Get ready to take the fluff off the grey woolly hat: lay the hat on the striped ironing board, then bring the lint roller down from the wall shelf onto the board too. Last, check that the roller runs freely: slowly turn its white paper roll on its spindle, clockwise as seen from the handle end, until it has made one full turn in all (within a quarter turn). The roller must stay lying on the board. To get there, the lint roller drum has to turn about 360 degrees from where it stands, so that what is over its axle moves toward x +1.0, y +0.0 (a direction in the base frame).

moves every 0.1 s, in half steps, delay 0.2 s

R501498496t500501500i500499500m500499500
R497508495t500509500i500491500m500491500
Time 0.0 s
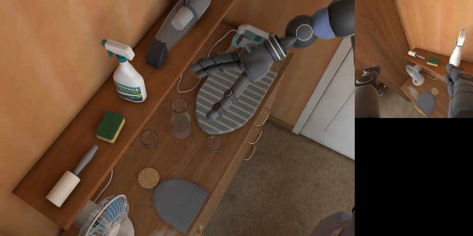C561 R510691376416547473486529595152t500408677i515590678m485590678e641715459

R493522494502502499500t500512500i500488500m500488500
R486542492502504499500t500511500i500489500m500489500
R479562487503506497500t500509499i500490499m500490499
R472580488506508495500t500507500i500489500m500489500
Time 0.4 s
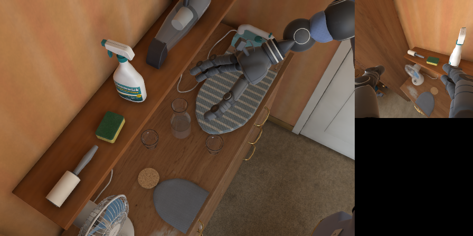C561 R509695376416548474487529595139t500418677i515580679m485580679e641716460

R469588486507508496500t500506500i500489500m500489500
R467596486507508496500t500506500i500489500m500489500e484528506
R469596486505508497500t500507500i500489500m500489500
R470594487506508495500t500507500i500489500m500489500
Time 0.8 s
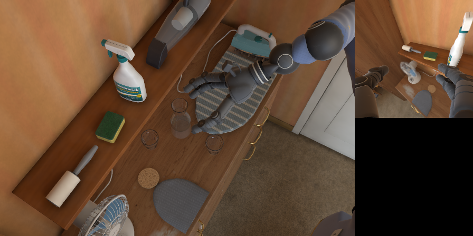C561 R502714374416551480493525596118t500427677i515567678m485567678e635720460

R470594487506510495500t500508500i500496500m500496500
R469596486506510495500t500508500i500496500m500496500
R471598485507508496500t500509500i500497500m500497500e466534500
R475600486507508496500t500501500
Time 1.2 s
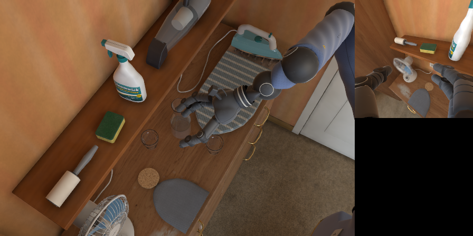C561 R495736373417554488500522598099t500436677i515557678m485557678e627725461

R479596487506510495500t500510500i500488499m500488499
R483598487506510495500t500503500i500499500m500499500
R485600487507510496500t500504500i500498500m500498500e464532495
R489602488507510496500t500499499i500505500m500505500e472514496
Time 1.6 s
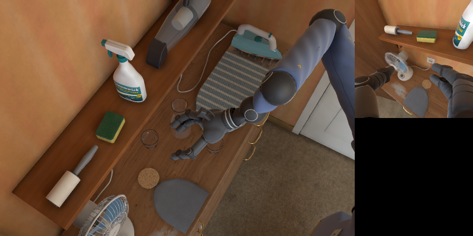C561 R489758371418558495507518598084t500443677i515550678m485550678e617732460

R493600488507510496500e470514495
R498600487506508495500e468536497
R500602487506508493500e469530493
R503600488506510495500e466516494
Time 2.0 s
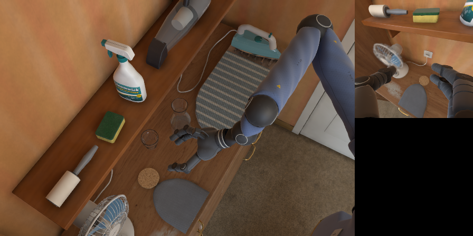C561 R486781369420560504514512598086t500444676i515553678m485553678e607737459

R506596487507510496500e461526490
R512604487508508494500e461526490
R514600489507508496500e464518489
R517598491506510495500e460522486
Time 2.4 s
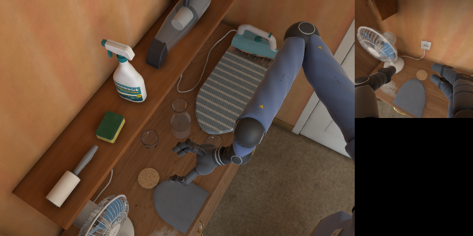C561 R487804368423563512521508597087t500444676i515554678m485554678e597742456

R520596489506510493500e447512480
R520600487508510494500e438512475
R520602487508510494500e430508469
R520600487506510493500e418492459
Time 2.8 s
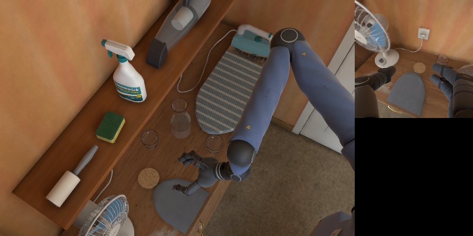C561 R490826367426564520528502596087t500444676i515554678m485554678e586745452

R522600490506510493500e410500452
R522594490506508495500e410502444
R519584491506508495500e403494434
R515564492506508495500e402484429
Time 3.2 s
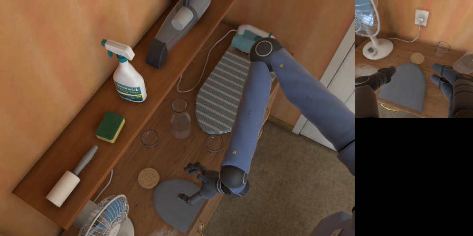C561 R495849365430566527534497594087t500444676i515554678m485554678e567746443

R509542492506506495500e429490443
R507526492e465504471
R506510495e491504495
hold
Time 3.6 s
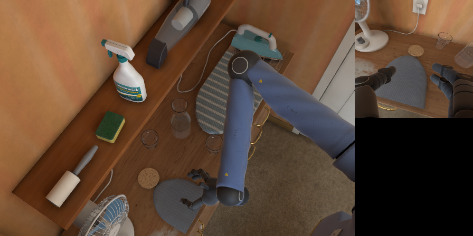C561 R497863364432566532537494593087t500444676i515554678m485554678e547744429

hold
hold
hold
R500508500
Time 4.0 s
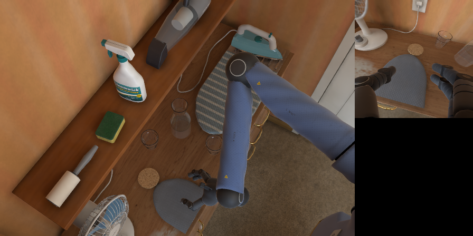C561 R497863365433567532538494592087t500444676i515554678m485554678e545744427

R500524508
R499538516
R499544518e575512558
R497544518e562496545
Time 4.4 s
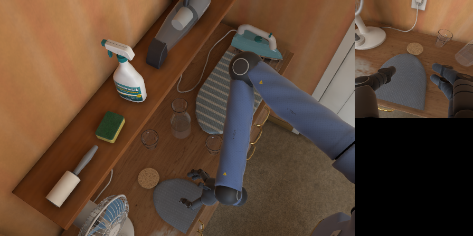C561 R496868367433567533538493592087t500444676i515554678m485554678e548747430

R496546520e521458515
R492546519e484438489
R490540514e477452485
R493532510e487474494
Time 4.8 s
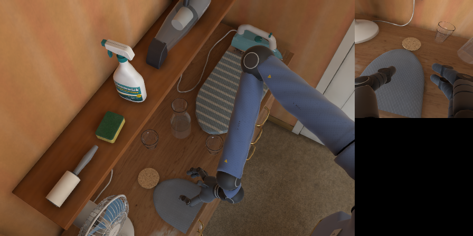C561 R495879373433566533539493592087t500444676i515554678m485554678e559750438

R495530511e497490497
R494528507e498502499
R493526502e498510499
R494522500e495508496
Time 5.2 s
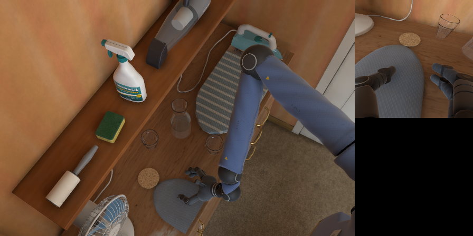C561 R494888376433567533538493592087t500444676i515554678m485554678e559748438

R496514499e495504494
R499504498
hold
Rt500499501
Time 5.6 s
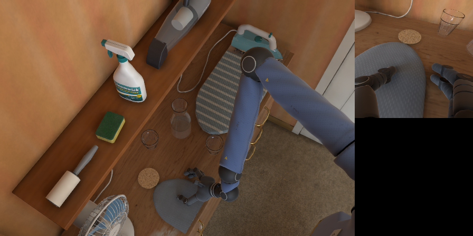C561 R492892377433567532538493592087t500444676i515554678m485554678e559752438

Rt500502501i500498500m500498500
R501502496t500504500i500497500m500497500e501504502
Rt500501500i500499500m500499500e510512507
R499504496t500501500i500499500m500499500e517520511
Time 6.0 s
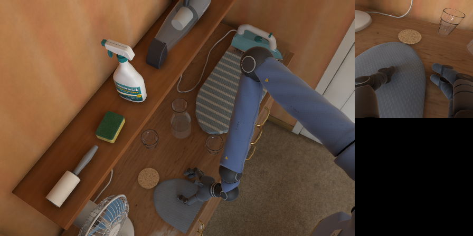C561 R492892377433567532538494592086t500445677i515553678m485553678e559751438

R499504496502500499500t500511500i500491500m500491500e519524512
R498502493t500519498i500485499m500484499e516522509
R498502491502498499500t500529495i500479497m500477497e516520509
R498504491t500526495i500480497m500477497e513518506
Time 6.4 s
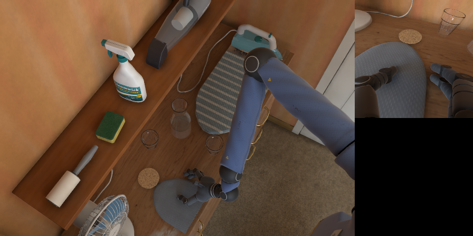C561 R492892377433567532538493592078t500449677i515549678m485551678e562754440

R498502491t500521495i500482497m500479497
R497502489t500509499i500489499m500485499
R497502489500498500500t500501502i500496501m500490500
R497502489t500495503i500501502m500495501
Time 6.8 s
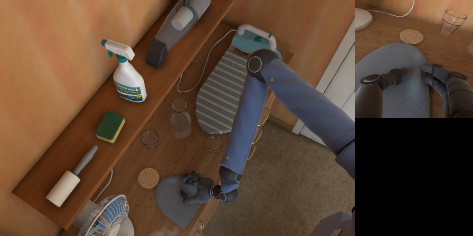C561 R492892376433567533537492593027t500479671i515525675m485531675e566759441

R495502488500498500500t500492503i500505502m500498501
R495502488t500488503i500509502m500503502
R495502488t500492503i500506502m500500502
R495502488500498500500t500493503
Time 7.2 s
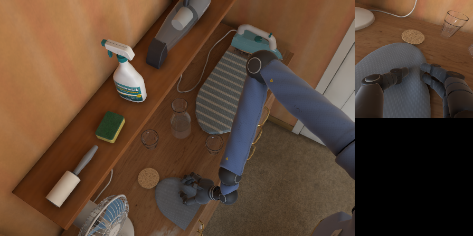C561 R491892374433566533536490593031t500475674i515526676m485531677e565760441

R495502490501498498500t500497502i500500501m500499501
R495504490501498498500t500500501i500497500m500495500
R497504489t500501500i500498499m500497499
R495504488502496501500t500512496i500489497m500488497
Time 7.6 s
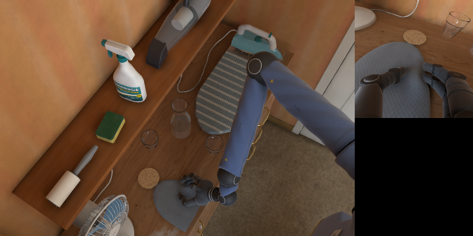C561 R491892373433567533535489593039t500470676i515531678m485533678e566762441

R495502488502496499500t500522492i500482494m500479494
R497502489503496497500t500526489i500478493m500475492
R500500492503496497500t500521491i500483494m500479493
R499498489502496499500t500513496i500488497m500483496
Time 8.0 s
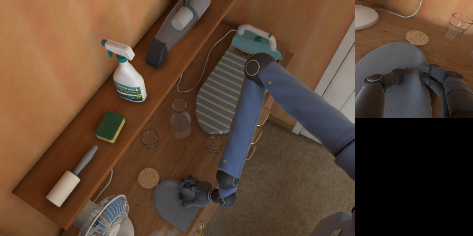C561 R489892372433567533533487594012t500486671i515518674m485523675e564762440

R497496489504496499500t500509498i500492499m500486497
R497496489505494497500t500510497i500492499m500485497
R497498491505494497500t500512495i500491497m500483495
R497498491507494498500t500513494i500490496m500482494
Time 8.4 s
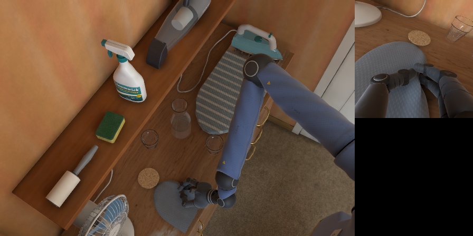C561 R489892370433567532529484594000t500495669i515507673m485515675e563762439

R497496491507494496500t500514493i500490496m500482493
R497496491507492496500t500515493i500489496m500481493
R498498491509492497500
R497496491509492497500t500513494i500491496m500483493
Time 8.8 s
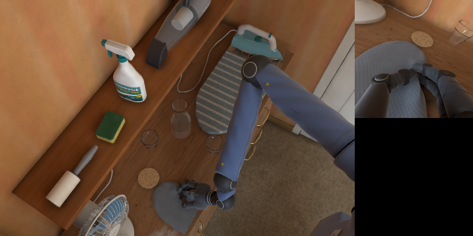C561 R488892369433567532524478595000t500495671i515505673m485514676e561762438

R498498493507494496500t500509496i500494498m500486495
R499496496505496497500t500504499i500498500m500490497
R501498496t500503500i500499500m500491498
Ri500498499m500491497
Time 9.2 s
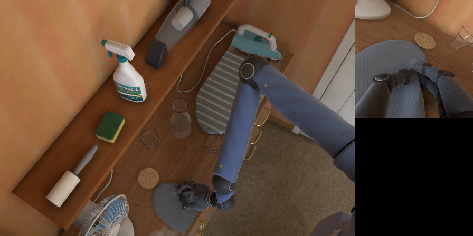C561 R488892368433567532518472594000t500495672i515506674m485514677e559762436

Rt500504499i500497499m500490497
R501486498t500505498i500496499
R501468498m500489496
R501450498498502499500
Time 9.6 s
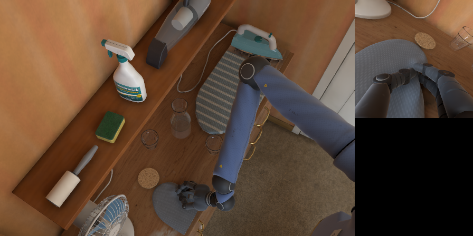C561 R488892368433567532518472594000t500495673i515507675m485514678e559762436

R504436499496504501500t500506498i500495498
R505420504495504503500m500489496
R505408504494506505500t500509496i500493497m500486495
R505402506494508505500t500513494i500490496m500483493e516496509
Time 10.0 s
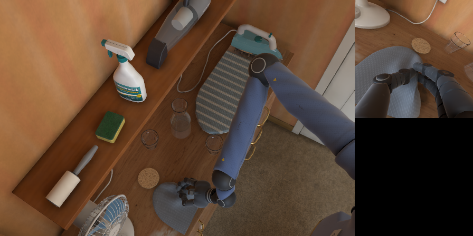C561 R489880369433567532519474595000t500495673i515506676m485514678e569765442

R506398508495508503500t500516491i500488494m500480491e481458494
R502390509497508503500t500520488i500485492m500477489e473440494
R505388510495510503500t500521488i500484492m500476489e478428496
R507392511495512503500e478418498
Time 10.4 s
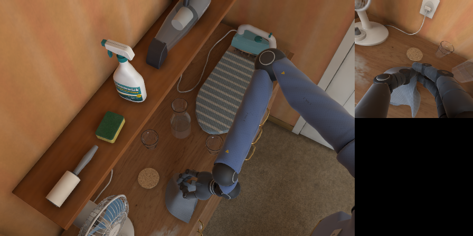C561 R490859371432567531524480595000t500495673i515505675m485514678e574763445

R505396510495510503500e488406497
R505414506497508503500e489404495
R506438502498506501500e492408493
R500454500e494420492
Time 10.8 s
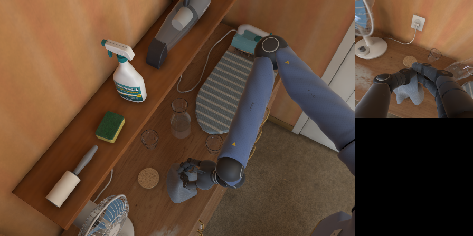C561 R492837374432567531530486594000t500496673i515504675m485514678e571746445

Re499458496
R501494496500502500500
hold
hold
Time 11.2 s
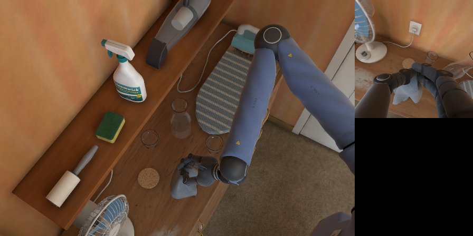C561 R492830374433567532532487594000t500496673i515504675m485514678e568730443

hold
hold
R500496492
R501494490
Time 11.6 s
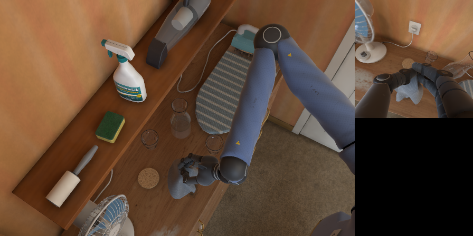C561 R492830374433567532532487594000t500496673i515504675m485514678e568729443

hold
hold
hold
hold
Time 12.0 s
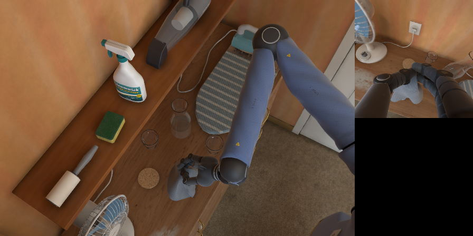C561 R492829374433567532532487594000t500496673i515504675m485514678e567728442

hold
hold
hold
hold
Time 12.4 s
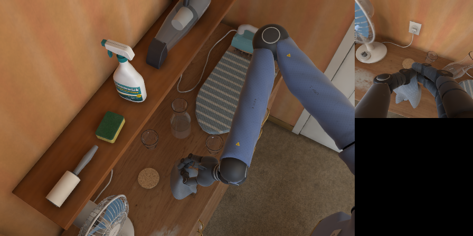C561 R492829374433567532532487594000t500496673i515504675m485514678e567728442

hold
hold
hold
hold
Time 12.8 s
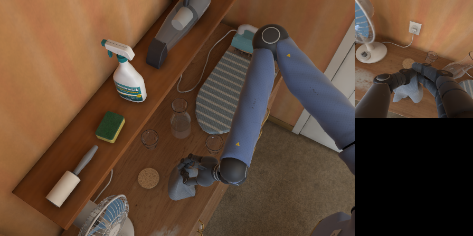C561 R492829374433567532532487594000t500496673i515504675m485514678e567728442

hold
hold
hold
hold
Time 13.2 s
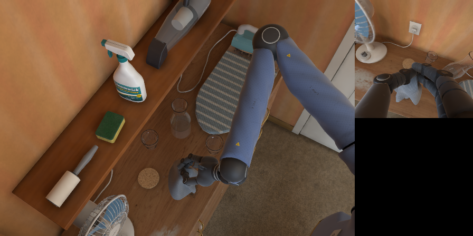C561 R492829374433567532532487594000t500496673i515504675m485514678e567728442

hold
hold
hold
hold
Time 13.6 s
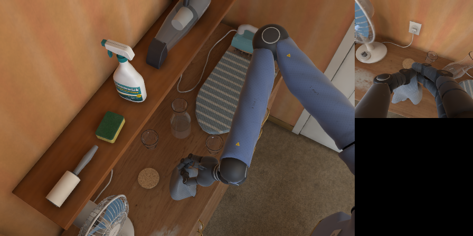C561 R492829374433567532532487594000t500496673i515504675m485514678e567728442

hold
hold
hold
hold
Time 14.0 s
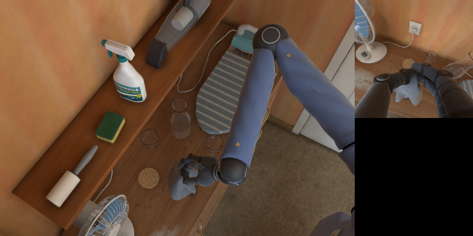C561 R492829374433567532532487594000t500496673i515504675m485514678e567728442

hold
hold
hold
hold
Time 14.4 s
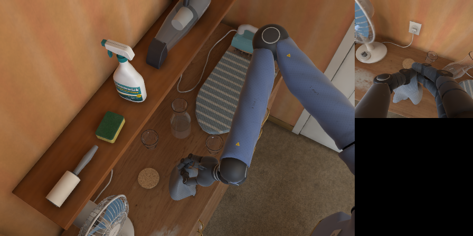C561 R492829374433567532532487594000t500496673i515504675m485514678e567728442

hold
hold
hold
hold
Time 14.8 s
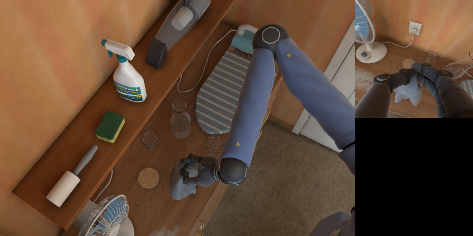C561 R492829374433567532532487594000t500496673i515504675m485514678e567728442

hold
hold
hold
hold
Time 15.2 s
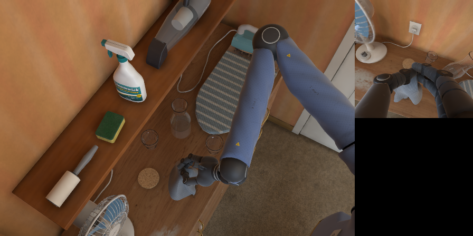C561 R492829374433567532532487594000t500496673i515504675m485514678e567728442

hold
hold
hold
hold
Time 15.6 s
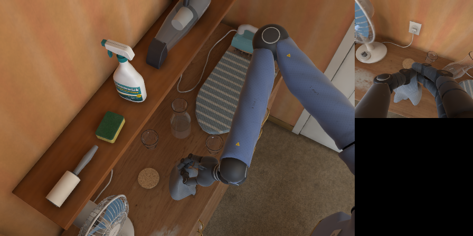C561 R492829374433567532532487594000t500496673i515504675m485514678e567728442

hold
hold
R503496497
R510494509500502500500e527488514
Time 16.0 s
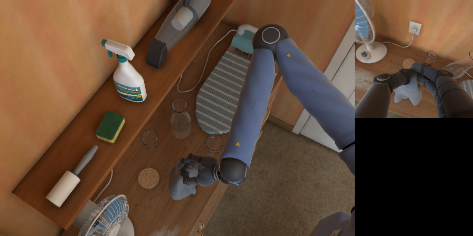C561 R492829374433567532532487594000t500496673i515504675m485514678e567728442

R520492525498506501500e542476521
R534488548498510501500e577498542
R545484568498512501500e617520562
R553484581497512503500e639524566
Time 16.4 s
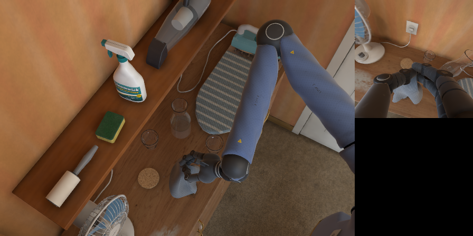C561 R495828378433566534535488593000t500496673i515504675m485514679e570725443

R553480587496514505500e651516560
R553482587497516503500
R552482584497514503500
R551488582499514504500
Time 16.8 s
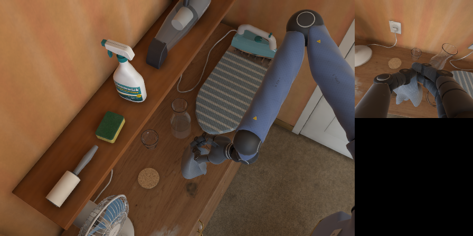C561 R506825398435566539545491589000t500496673i515504675m485514679e596727455

R551494582499514504500e667536522
R547502581497512503500e673540514
R547510581497510503500e676544504
R546522583497510503500e671550493
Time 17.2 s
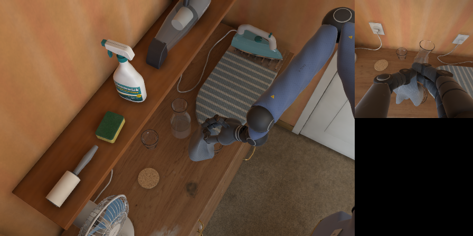C561 R517824417438565545554494584000t500496673i515504675m485514679e628732462

R544528584499510504500
R542538582499508504500
R542550582499506504500
R539554580499506504500m500475488
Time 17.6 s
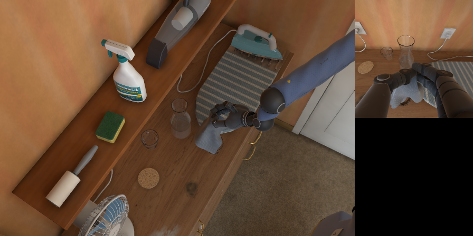C561 R527830436441565549561496579000t500496673i515504675m485514679e660741461

R537556578499506504500
R535560577499504504500
R536560575499504504500
R536560575499504504500
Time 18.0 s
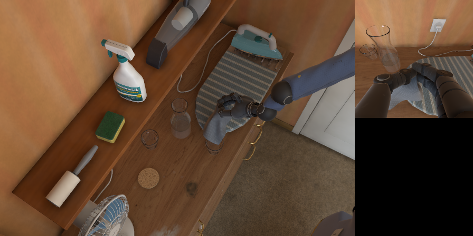C561 R536843455443565551565498576000t500496673i515504675m485514679e682748456

R537560573499504502500e531504488
R531554564499504502500
R524546553
R522546544499502502500
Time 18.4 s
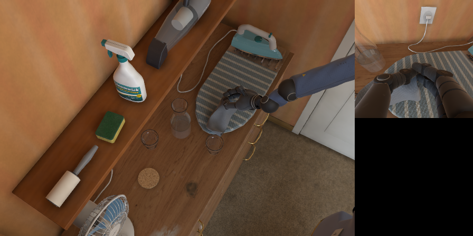C561 R544856472444564553568499573000t500496673i515504675m485514679e691750452

R520544539
R518544539
R518546539
R516540532t500516491i500489494m500479490
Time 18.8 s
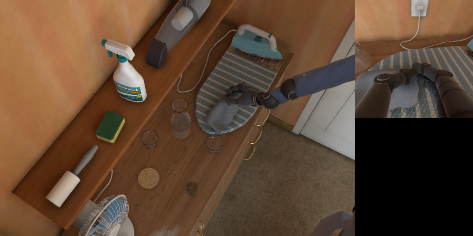C561 R549867482444564553569500573000t500496673i515504675m485514679e693752452

R513532525t500500498i500502499m500492495
R508518515t500484503i500515502m500505499
Rt500479504i500519503m500509500
Rt500477504m500511500
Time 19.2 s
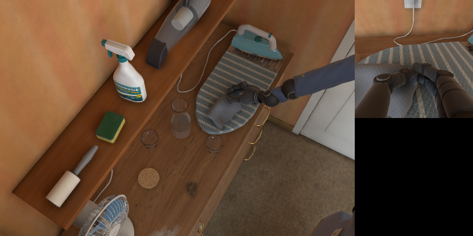C561 R552875490444564553569500573000t500495672i515506675m485514678e691753452

Rt500483502
Rt500489501m500503500
Ri500501500
Rt500497501
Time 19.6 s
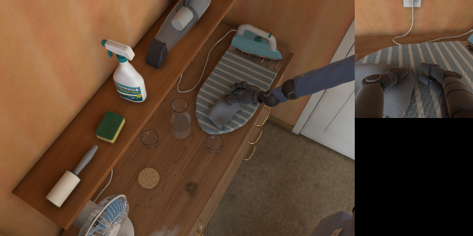C561 R552876490444564553569500573030t500471676i515523678m485524678e691754452

Rt500500501
Rt500502501
Rt500503500
Rt500503500
R500496500t500503499
Rt500504499
hold
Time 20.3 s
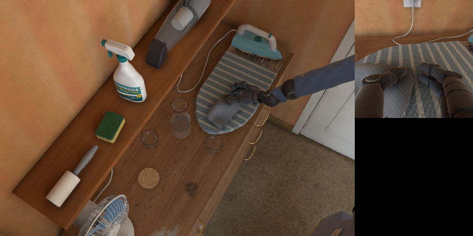C561 R552876490444564553569500573030t500471677i515523678m485524678e691754452

Rt500503500
Rt500502500
hold
hold
R504480495t500497500i500503500m500502500
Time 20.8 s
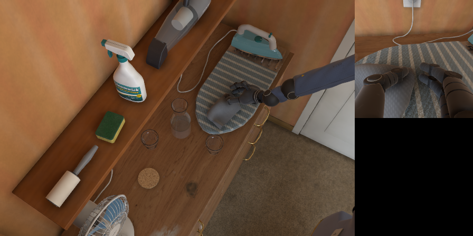C561 R552876490444564553569500573026t500476677i515523678m485524678e691754452

R509462492498502501500t500496500
R514438489495504503500
R515418484494506505500
R506406473493508504500m500501500
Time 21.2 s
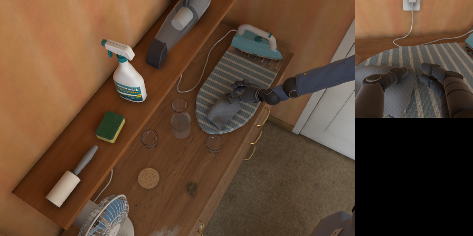C561 R553871489444564553570501572030t500473677i515526678m485525678e693753451

R494402458490510505500
R479408446488512507500
R467416436485514508500
R461420434485514508500
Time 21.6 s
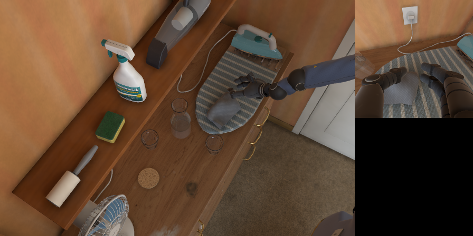C561 R553851482445565552574509567032t500472677i515526678m485526678e703749447

R462422432485514508500
R462422430485514508500e454482520
R461420428485516508500
R456412422485516508500
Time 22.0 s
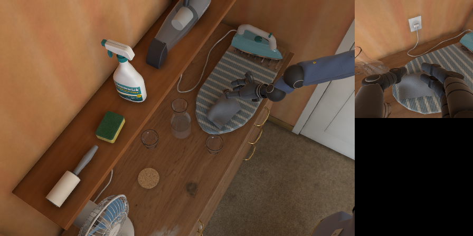C561 R546835469445567550579521558032t500472677i515526678m485527678e699747449

R459418427486516506500
R460422430485516508500
R460422430485514508500
R461422428486514506500
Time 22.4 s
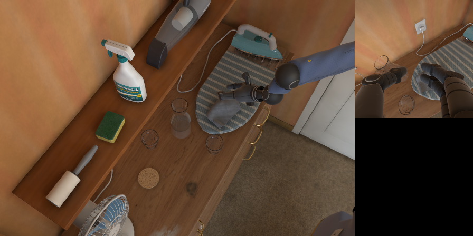C561 R538818454446568549583533546032t500472677i515526678m485527678e685742455

R461420428486516506500e396444519
R459420427486516506500e398436513
R460422430486516506500e402436506
R466430433488514507500e415440500
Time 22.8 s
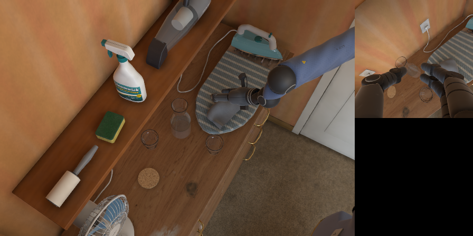C561 R529802439446570547584543533032t500472677i515526678m485527678e665733460

R468438440490512505500e428436495
R467438442490512505500e433420488
R461436436488512507500e432398476
R452432429488514507500e427396472
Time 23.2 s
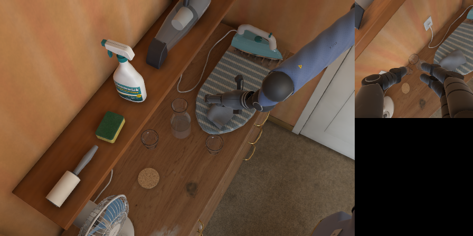C561 R522788426446571545584550521032t500472677i515526678m485527678e645718460

R449432426488514507500e425406465
R445436425486514506500e431408459
R443442431486512506500e445396448
R443444433488512507500e452378431
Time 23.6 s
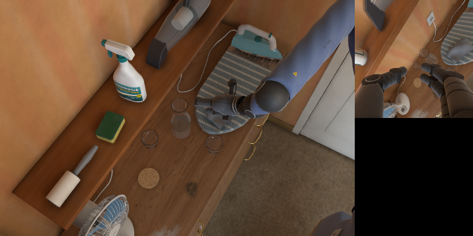C561 R511774412446572544582557507032t500472677i515526678m485527678e627694453

R439446432487512509500e458372417
R434448428487510509500e457388414
R429452429489510507500e447426432
R428460435489510507500e440464451
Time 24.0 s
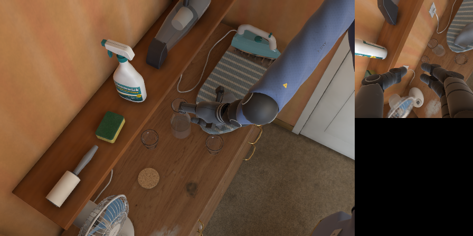C561 R497763397446573542578562493032t500472677i515526678m485527678e613666436

R425466438488510507500e437480458
R421466435488510507500e432484457
R419468434489510507500e428488456
R418470432491508508500e430490454
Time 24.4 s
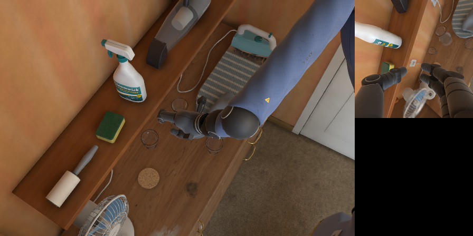C561 R481754384446574540574564481032t500472677i515526678m485527678e598653421

R418472432491508508500e432494455
R419474434489508509500e439488446
R419474436489510509500e450470429
R418472438491508508500e448478428
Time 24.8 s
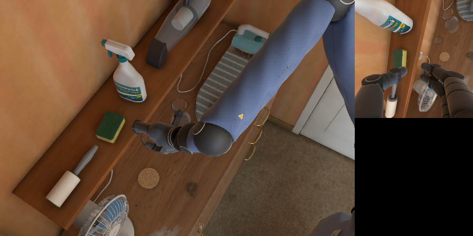C561 R462748370445574538569566471032t500472677i515526678m485527678e582649409

R416474438491508508500e440498442
R417484444492506506500e435512453
R419498455496504505500e435520458
R427508466e442524464
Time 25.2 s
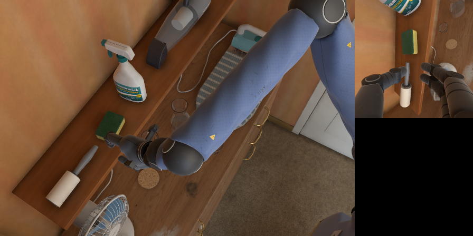C561 R443743357445575537564567461032t500472677i515526678m485527678e569644393

R445508475e457520477
R468504482499498502500e472514488
R490500491e488510498
hold
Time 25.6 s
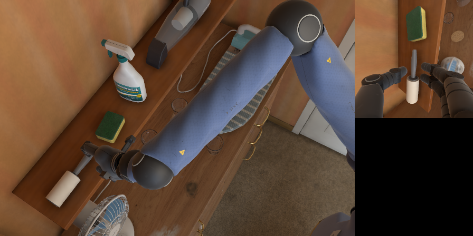C561 R429745351444574537562567459032t500472677i515526678m485527678e556648384

hold
hold
hold
R499498496
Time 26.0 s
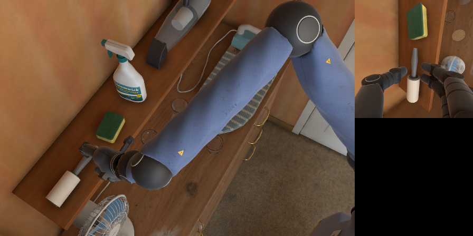C561 R428745350444574536562567460032t500472677i515526678m485527678e556648383

R499498496
R501500496
hold
hold
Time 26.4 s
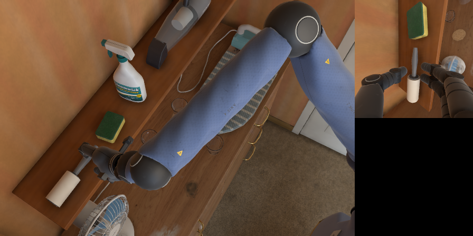C561 R428745350444574536562567460032t500472677i515526678m485527678e555648383

hold
R492506500499500498500
R482516503499500496500
R474528511497500495500
R469534514495500494500
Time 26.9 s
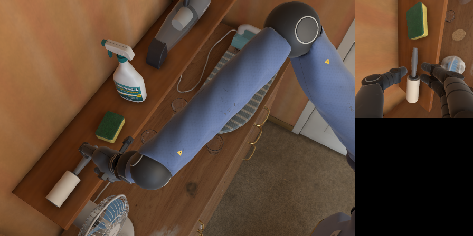C561 R427746351444575536563566459032t500472677i515526678m485527678e555649384

R471530512495500494500
R479524508
R486518504
R489516503500500500500t500504500i500495500m500496500
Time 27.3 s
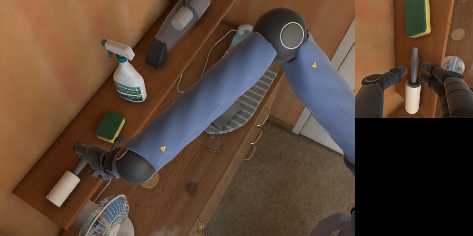C561 R421753354448578534566562457032t500472677i515526678m485527678e549655385

R489516503t500505500m500495500
R489516503t500505500i500495500m500495500
R493508502t500505500i500494500m500495500
Rt500505500i500495500m500495500
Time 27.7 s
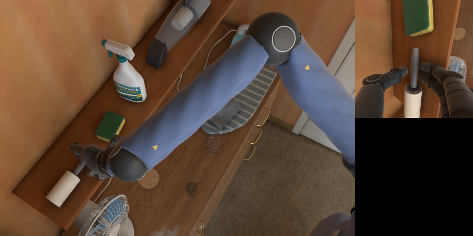C561 R418758356448579533566562457027t500474677i515523678m485524678e547658385

Rt500505500i500494500m500495500
Rt500505500i500494500m500495500
R502498494t500505500i500494500m500495500
Rt500500499i500499500m500495500
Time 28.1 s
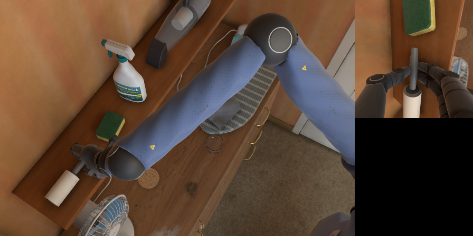C561 R417759357448579534566562457015t500480677i515518678m485518678e546659386

Rt500511495i500491496m500492497
R501496496t500522489i500483492m500485493
R506484493t500531484i500477488m500479489
R511468491t500529485i500478489e509484492
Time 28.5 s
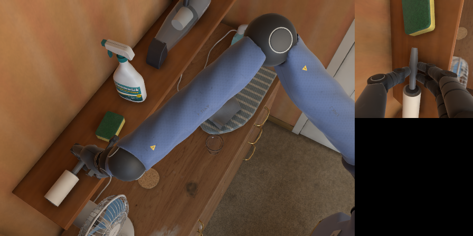C561 R417759356448579534566562457012t500481677i515516679m485515679e546659386

R524460482i500478490m500479490
R535458473
R548462466
R553468462
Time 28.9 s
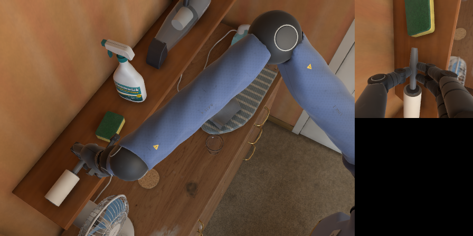C561 R419754355448579534566562457009t500483676i515514678m485515678e549655385

R545478468
R530484478
R514490488
R504496493
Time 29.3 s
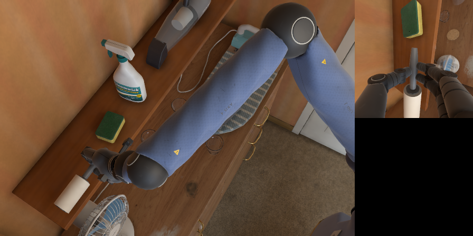C561 R430747348448578534566562458009t500483676i515514678m485515678e554650384

hold
hold
hold
hold
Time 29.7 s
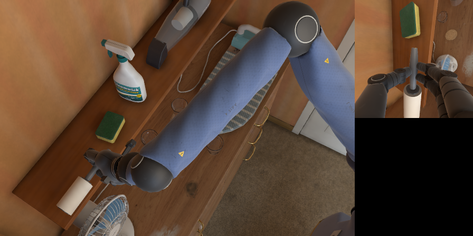C561 R431747347448579534566562457009t500483676i515514678m485515678e555649384

R504496495
hold
hold
hold
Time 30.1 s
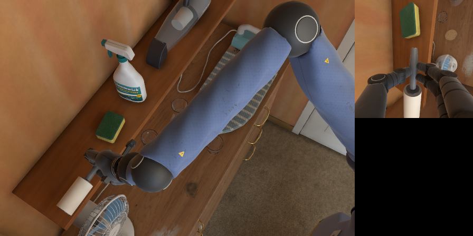C561 R432746347448579534566562457009t500483676i515514678m485515678e555649384

R491504503499500498500e492508500
R478512510497500495500
R466518517495500494500
R461522520495500494500
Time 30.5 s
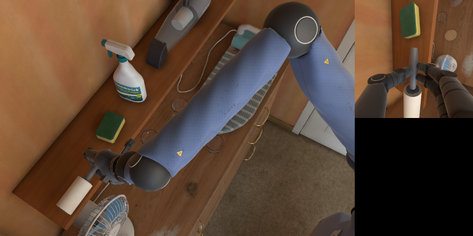C561 R430748348449580533567561457009t500483676i515514678m485515678e555649383

R468520517497500497500
R478516510498500499500
R488514505498500499500
R491514502
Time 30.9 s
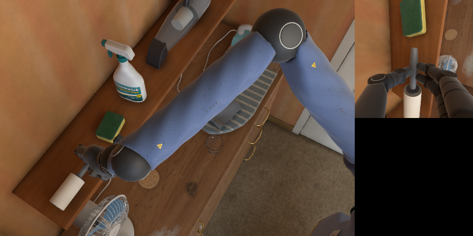C561 R423753352453583531569556455009t500483676i515514678m485515678e550655385

R494516500
R494518500
R496510499
Rt500521491i500483493m500483493
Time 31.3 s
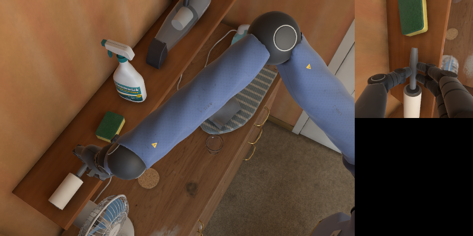C561 R421757354453583530570556455009t500483676i515514678m485515678e547658385

Rt500507497i500494498m500494498
Rt500499500i500501500m500501500
Rt500498500i500502500m500502500
R501498496t500497500i500503500m500503500
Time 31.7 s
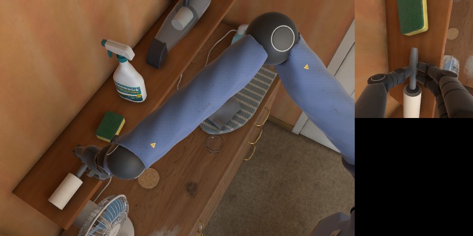C561 R420758354453583530569556455010t500482676i515515678m485515678e547659386

Rt500496500i500504500m500504500
Rt500496500i500506500m500506500
Rt500497500i500505500
Rt500498500
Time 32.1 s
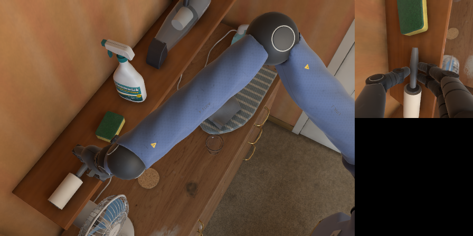C561 R420758354453583530569556455018t500479676i515519678m485519678e547659386

hold
R501498496
R499502498
R496504499e493504496
R496506499
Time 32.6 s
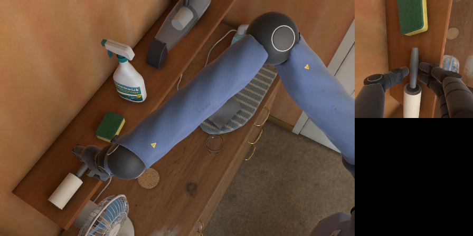C561 R420758354453583530569556455024t500476676i515523678m485523678e547659386

R497504497
R499502498
hold
hold
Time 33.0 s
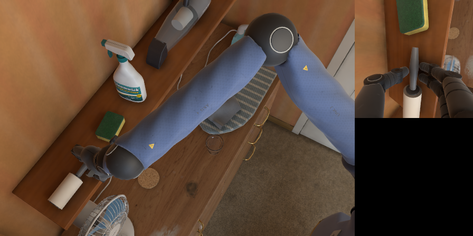C561 R419760354453583530569556455024t500476676i515523678m485523678e546659385

hold
R501500498
R498502499
R496502499
R499502498
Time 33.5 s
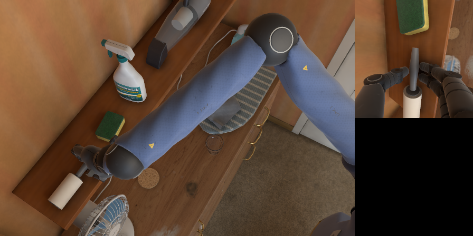C561 R419760355453583530569556455024t500476676i515523678m485523678e546659386

hold
R501498496t500503500i500495500m500496500
Rt500504500m500495500
Ri500495500m500495500
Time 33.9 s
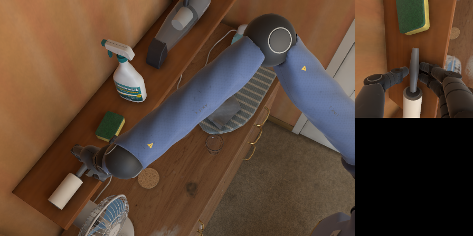C561 R418761355453583530569556455024t500476676i515523678m485523678e546660386

Rt500504501i500494500m500495500
Rt500501501i500494500m500495500
Ri500499500m500499500
Rt500512495i500492496m500492497
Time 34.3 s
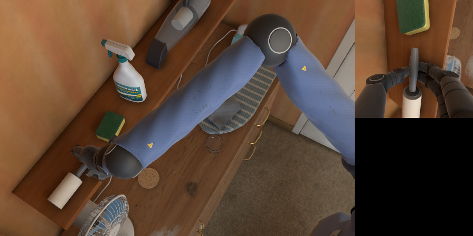C561 R418761355453583530569556455016t500479677i515517679m485518678e546660386

Rt500523489i500485493m500485493
Rt500530484i500478489m500478490
Rt500528485
Rt500528486i500477490m500477490
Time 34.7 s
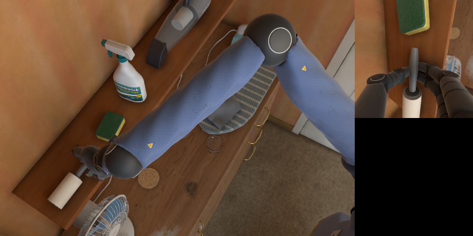C561 R418761355453583530569556455012t500481676i515516678m485516678e546660386

hold
R501496496
R504484493
R509470490
R522462483502500501500
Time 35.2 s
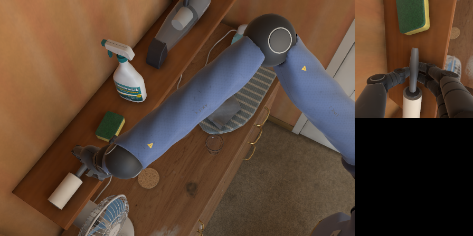C561 R418761355453583530569556455011t500482676i515516678m485516678e546660386

R532458476503500503500
R543460467505500506500
R550468465504500507500
R542476471505500506500e520478496
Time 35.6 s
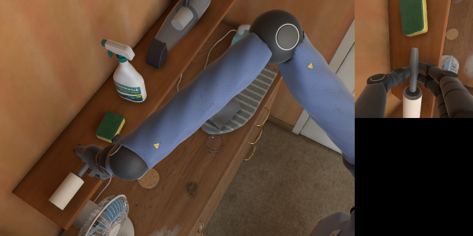C561 R422754352452582531569557455011t500482676i515516678m485516678e549655385

R527484479503500503500e512484493
R512492487
hold
hold
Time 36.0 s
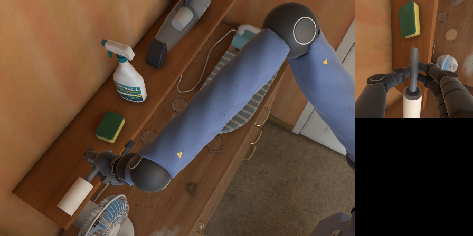C561 R431748347448579534566562458011t500482676i515516678m485516678e554649383

hold
R518496501
R538496507501500502500
R560498516501500504500
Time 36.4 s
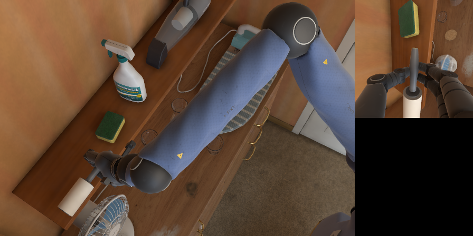C561 R431748347448579534566562457011t500482676i515516678m485516678e554649383

R578500525503500505500
R591500531503500505500e559486547
R599502534503502505500e565486547
R597508537503502503500e566494553
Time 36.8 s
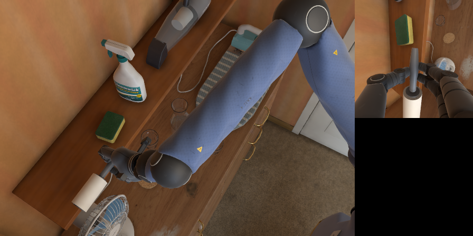C561 R443748351446577535565564458011t500482676i515516678m485516678e563647391

R593516544503500503500e564504557
R585522550503500503500e563510561
R582530556e560518564
R575538562502502501500e557528569
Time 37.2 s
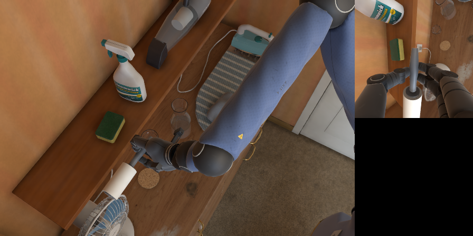C561 R464751360443573537562568460011t500482676i515516678m485516678e578645401

R568544566e556538571
R564548567502500501500e557544573
R561548568501500502500e561550575
R559546568e564554573
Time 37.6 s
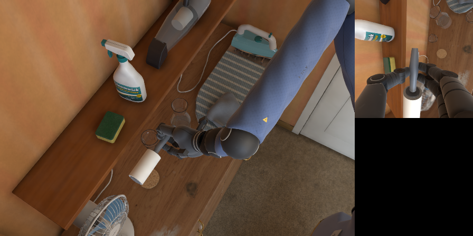C561 R481759374442572538560569461011t500482676i515516678m485516678e591649415

R559548568502502501500e566560574
R561548568e574566574
R561550568502500501500e585574573
R559548568501500502500e592578571
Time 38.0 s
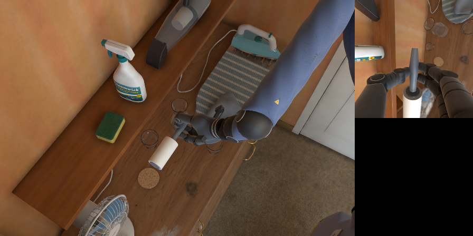C561 R494770390441571539559571461011t500482676i515516678m485516678e605660430

R559548568e598586569
R559548568e608594564
R561548568502500501500e620602559
R559548568e627606550
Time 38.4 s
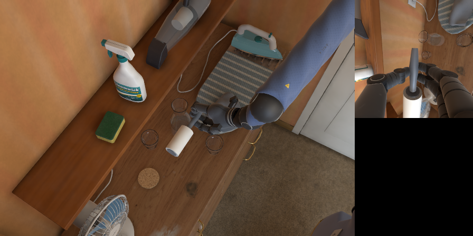C561 R507782406440570539559572462011t500482676i515516678m485516678e623675444

R557546567e632610539
R558546565e638614528
R556544565e641614517
R556546565498502499500e638616506
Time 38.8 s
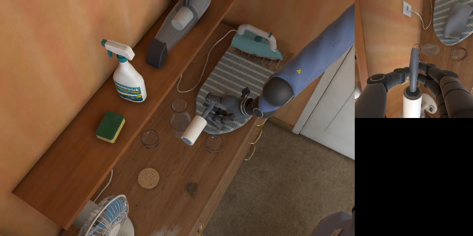C561 R520793422440570539559572462011t500482676i515516678m485516678e648696454

R556546565e635616494
R557546567498500499500e639614481
R559546568499500498500
R561546568499500498500
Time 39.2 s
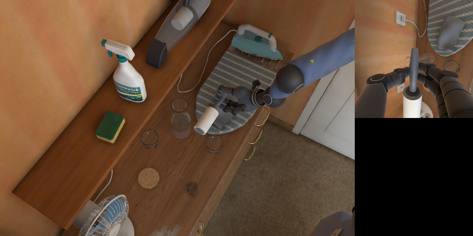C561 R533804437441570539559571461011t500482676i515516678m485516678e675719455

R559546570499500498500
R559546570499500498500
R557546567497500497500
R559548570497500495500
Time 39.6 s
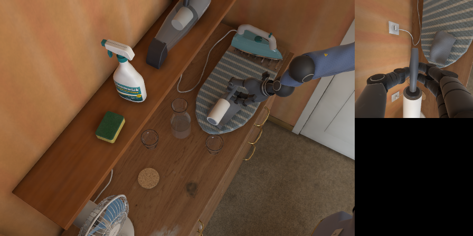C561 R546815453442572538560569461011t500482676i515516678m485516678e699740449

R559546570497500495500e567566457
R559546570497500495500
R559546570497502495500
R559548570495502494500e538538470
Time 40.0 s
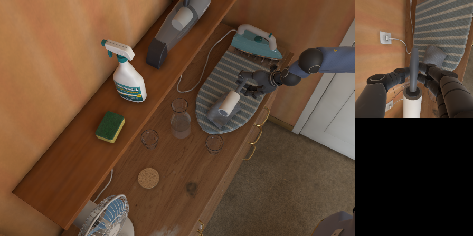C561 R559827469445575536563566459011t500482676i515516678m485516678e715754440

R559548570495500494500
R559546570498500493500t500527487m500476489
R559544570498500493500e515514486
R559546568495502494500e514512488
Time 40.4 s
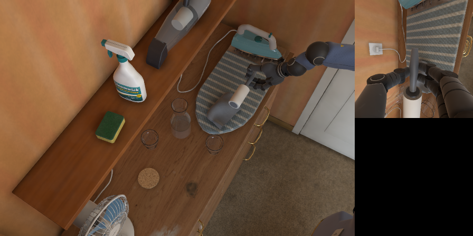C561 R572838485448578533566562457011t500482676i515516678m485516678e722762433

R559546570495502494500e506510493
R559544570498500493500
R559544570498500493500
R553554562498502493500e491488510
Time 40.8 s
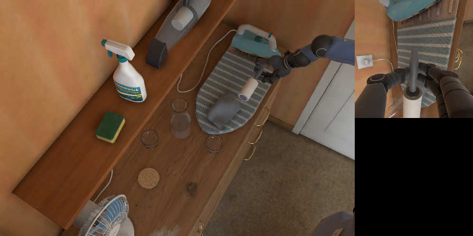C561 R585850501451582531568557455011t500482676i515516678m485516678e725764431

R545566553e483490514
R532570539499500498500e480484517
R519566520e474468524
R510552509e472466525
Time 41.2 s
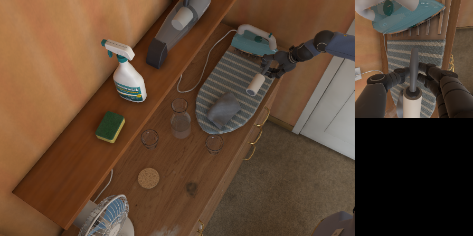C561 R596863515455584529571554454011t500482676i515516678m485516678e723762433

R506536502e478472518
R502522499e481480515
R501516496e481482515
R499508496e484486512
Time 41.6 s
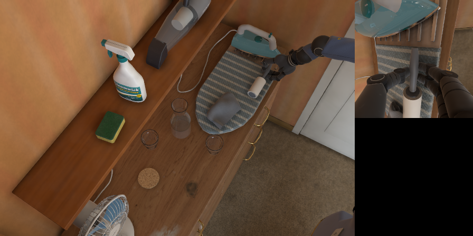C561 R599876519456585528571553454011t500482676i515516678m485516678e719756437

R499502496t500525488i500479491m500477490
Rt500513495i500489496m500489496
Rt500499500i500499500m500500501
Rt500498500i500501500m500502500
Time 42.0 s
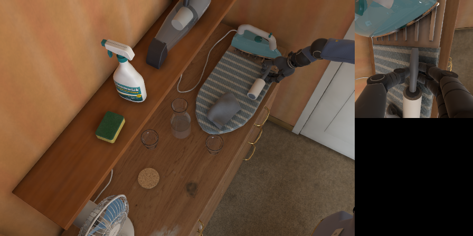C561 R599879519456585529571553454011t500482676i515516678m485516678e717754438

Rt500498500i500503500m500503500
Rt500497499i500504499m500504499
Rt500495500i500507500m500506500
Rm500505500
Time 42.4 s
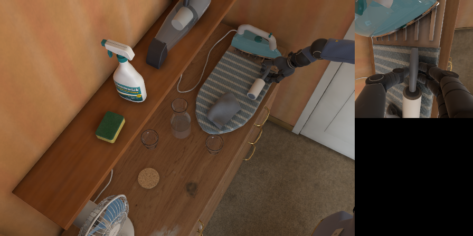C561 R599879519455585529571553454017t500479676i515518678m485518678e717754438

Rt500498501i500504500
Ri500501500
hold
hold
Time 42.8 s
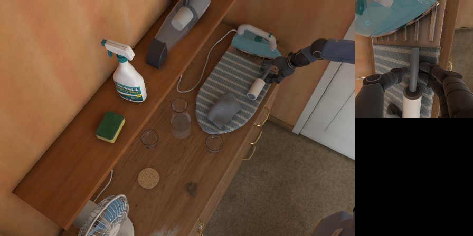C561 R599879519455585529571553454027t500475676i515524678m485524678e717754438

hold
hold
R501494498
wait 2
Rt500501500i500499500m500499500
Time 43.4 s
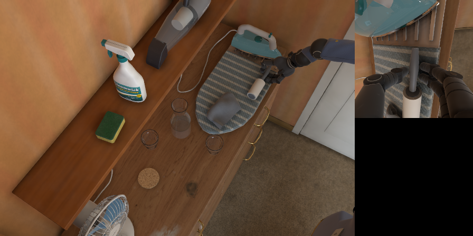C561 R599879519455585529571553454027t500475677i515524678m485524678e717754438

R499496496t500502499m500498499
R499494496t500506499i500496499m500495499
R500494494t500505500i500495500m500495500e491488508
R500494494
Rt500503501i500496501m500496501
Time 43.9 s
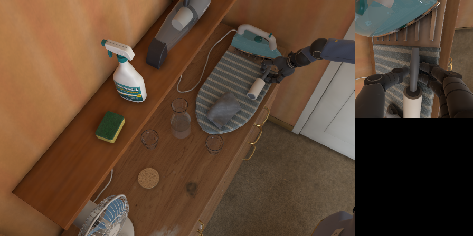C561 R599878519455585529571553454021t500478676i515522678m485521678e717754438

Rt500499500i500495500m500495500
Ri500494500m500499500
Rt500505498i500497498m500497498
R496496499t500512496i500496497m500494497
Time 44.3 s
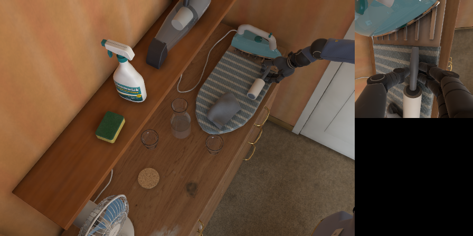C561 R599878519455585529571553454016t500479677i515518679m485518679e717753438

R491498502t500516494i500493496m500490496
R488500505i500491496m500489496
R486498506
R486496506
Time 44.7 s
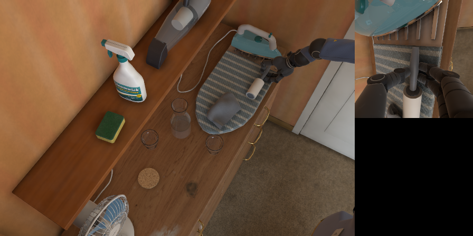C561 R597879519455585529571553454013t500482676i515518678m485518678e715753439

R486496506i500490497
R486496506
R486496506
R483496508
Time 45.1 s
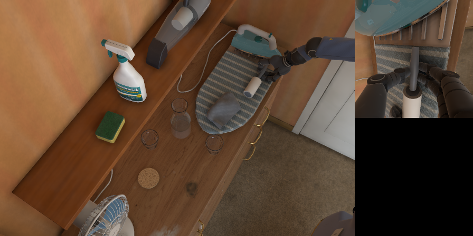C561 R594879521455585528571553454013t500482676i515518678m485517678e711751442

R483496508
R483496508
R486496506
R486496506
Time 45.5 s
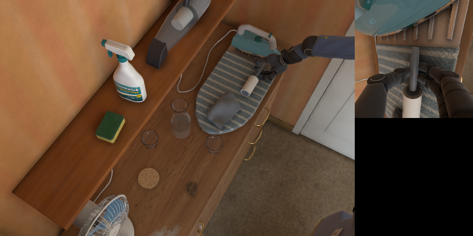C561 R591879524455585528571553454013t500482676i515517678m485517678e707749445

R486498506
R483498508
R483496508
R483496508
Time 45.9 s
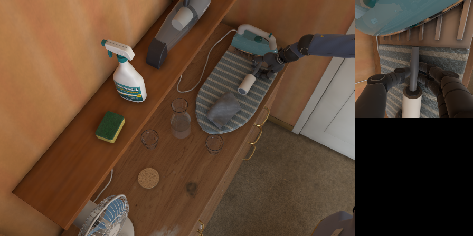C561 R587879526455585528571553454013t500482676i515518678m485517678e702748447

R486496506
R486496506
R486496506
R485496508
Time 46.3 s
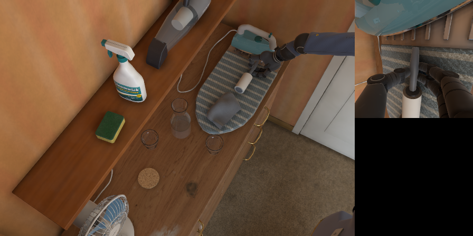C561 R584879528455585528571553454013t500482676i515518678m485517678e698746449

R485496508
R483496508
R484496506
R486496506
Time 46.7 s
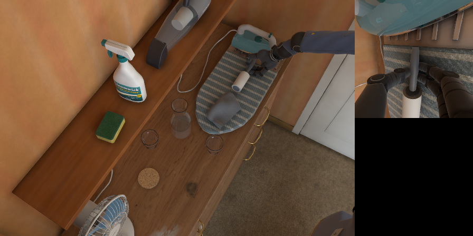C561 R580879531455585528571553454013t500482676i515518678m485517678e693745451

R485496508
R485496508
R486496506
R486496506
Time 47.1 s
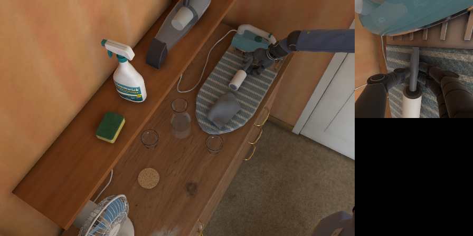C561 R576879533455585528571553454013t500482676i515518678m485517678e689744453

R485496508
R483496508
R485496508
R486496506
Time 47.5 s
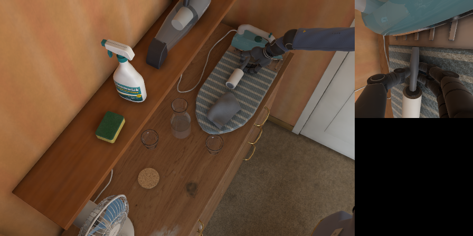C561 R573879535455585528571553454013t500482676i515518678m485517678e685744455

R486496506
R486496506
R485496508
R483496508
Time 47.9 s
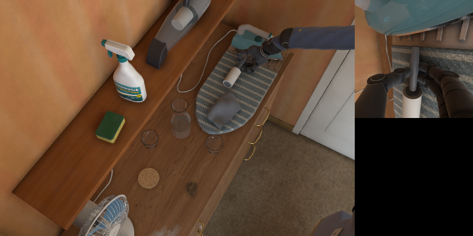C561 R570879537456585528571553454013t500482676i515518678m485517678e680743456

R483496508
R488494505
R491494503
R493494504
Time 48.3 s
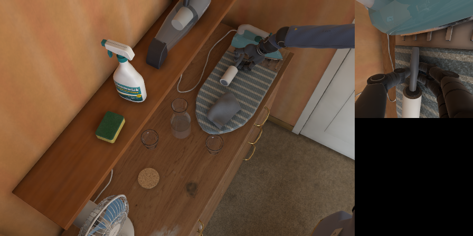C561 R566879540455585528571553454013t500482676i515518678m485517678e676743457

R493492502
hold
Rt500509497i500492497m500492498
Rt500503499i500497499m500497499
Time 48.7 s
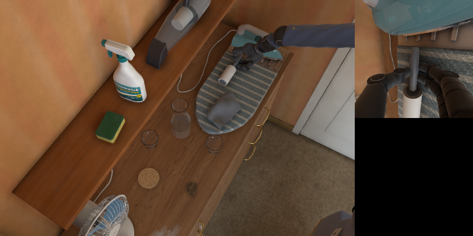C561 R564878541456585528571553454013t500482676i515517678m485517678e674743458

Rt500499500i500501500m500501500
Rt500498500i500502500m500502500
Rt500497500i500504500m500503500
R501496498t500496500i500504500m500504500
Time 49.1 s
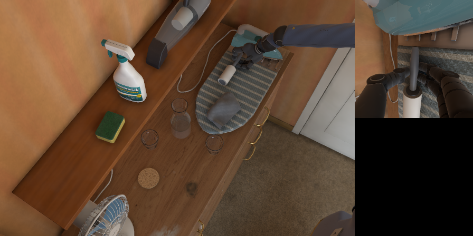C561 R564878541456585529571553454016t500480676i515518678m485519678e674743458

Rt500496500i500504500m500504500
Rt500497500i500503500
Rt500498500
hold
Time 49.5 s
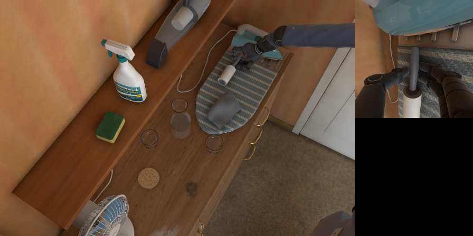C561 R564878541456585529571553454024t500476676i515523678m485523678e674743458

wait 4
R501494498
hold
hold
hold
R507484492e506508500
R514470488e525512493
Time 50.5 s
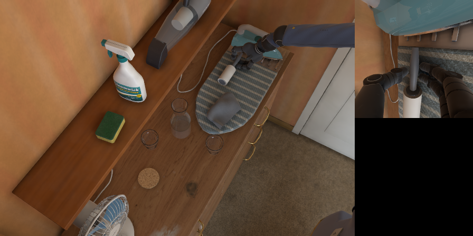C561 R564878541456585529571553454026t500475677i515524678m485524678e674743458

R519464487e534514491
R519462485501500502500t500496500i500504500m500504500
R525458480505500506500t500487500i500512500m500513500
R534452477505500510500t500486500i500514500m500514500
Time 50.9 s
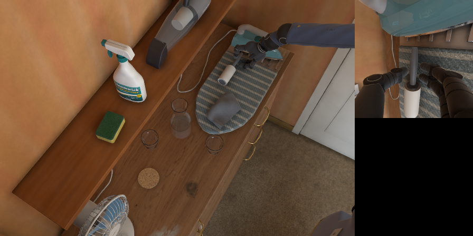C561 R567873539455585529571553454027t500475677i515524678m485524678e680744456

R547440468508500515500
R558428461511500518500e614516446
R560428459511500518500e609512441
R553432462509500517500e596510445
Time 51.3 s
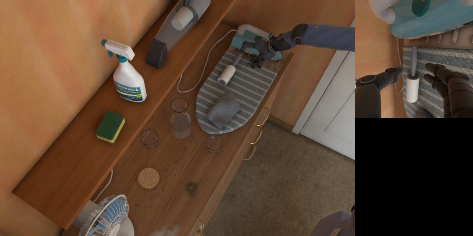C561 R576862534449579534566561457054t500461677i515537678m485537678e699747449

R540452470507498512500
R529462479505498510500
R514476489
hold
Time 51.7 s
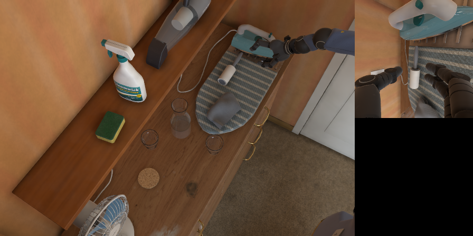C561 R586849527441571539559571462055t500460677i515538678m485538678e720750437

R499498498
hold
R501496496
hold
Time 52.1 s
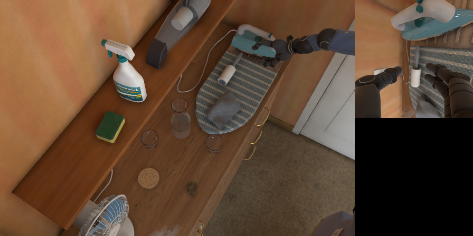C561 R587848527440570539558572462055t500460677i515538678m485538678e723750434

hold
R499498496
hold
hold
hold
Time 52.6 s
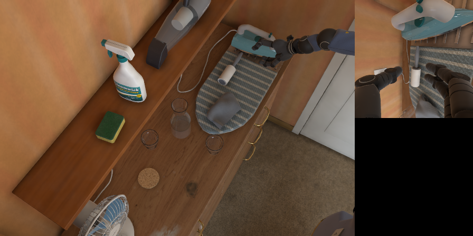C561 R587848526440570539558572462055t500460677i515538678m485538678e723750434

hold
hold
hold
hold
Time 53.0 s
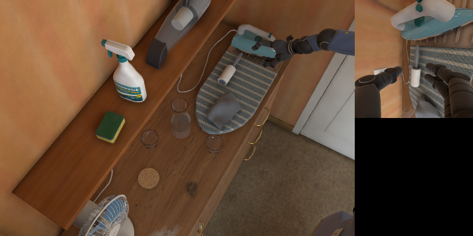C561 R586848526440570539558572462055t500460677i515538678m485538678e723750434

hold
hold
hold
hold
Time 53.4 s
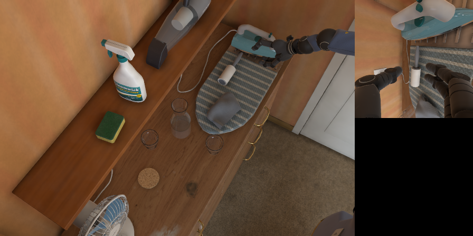C561 R586848526440570539558572462055t500460677i515538678m485538678e723750434

done
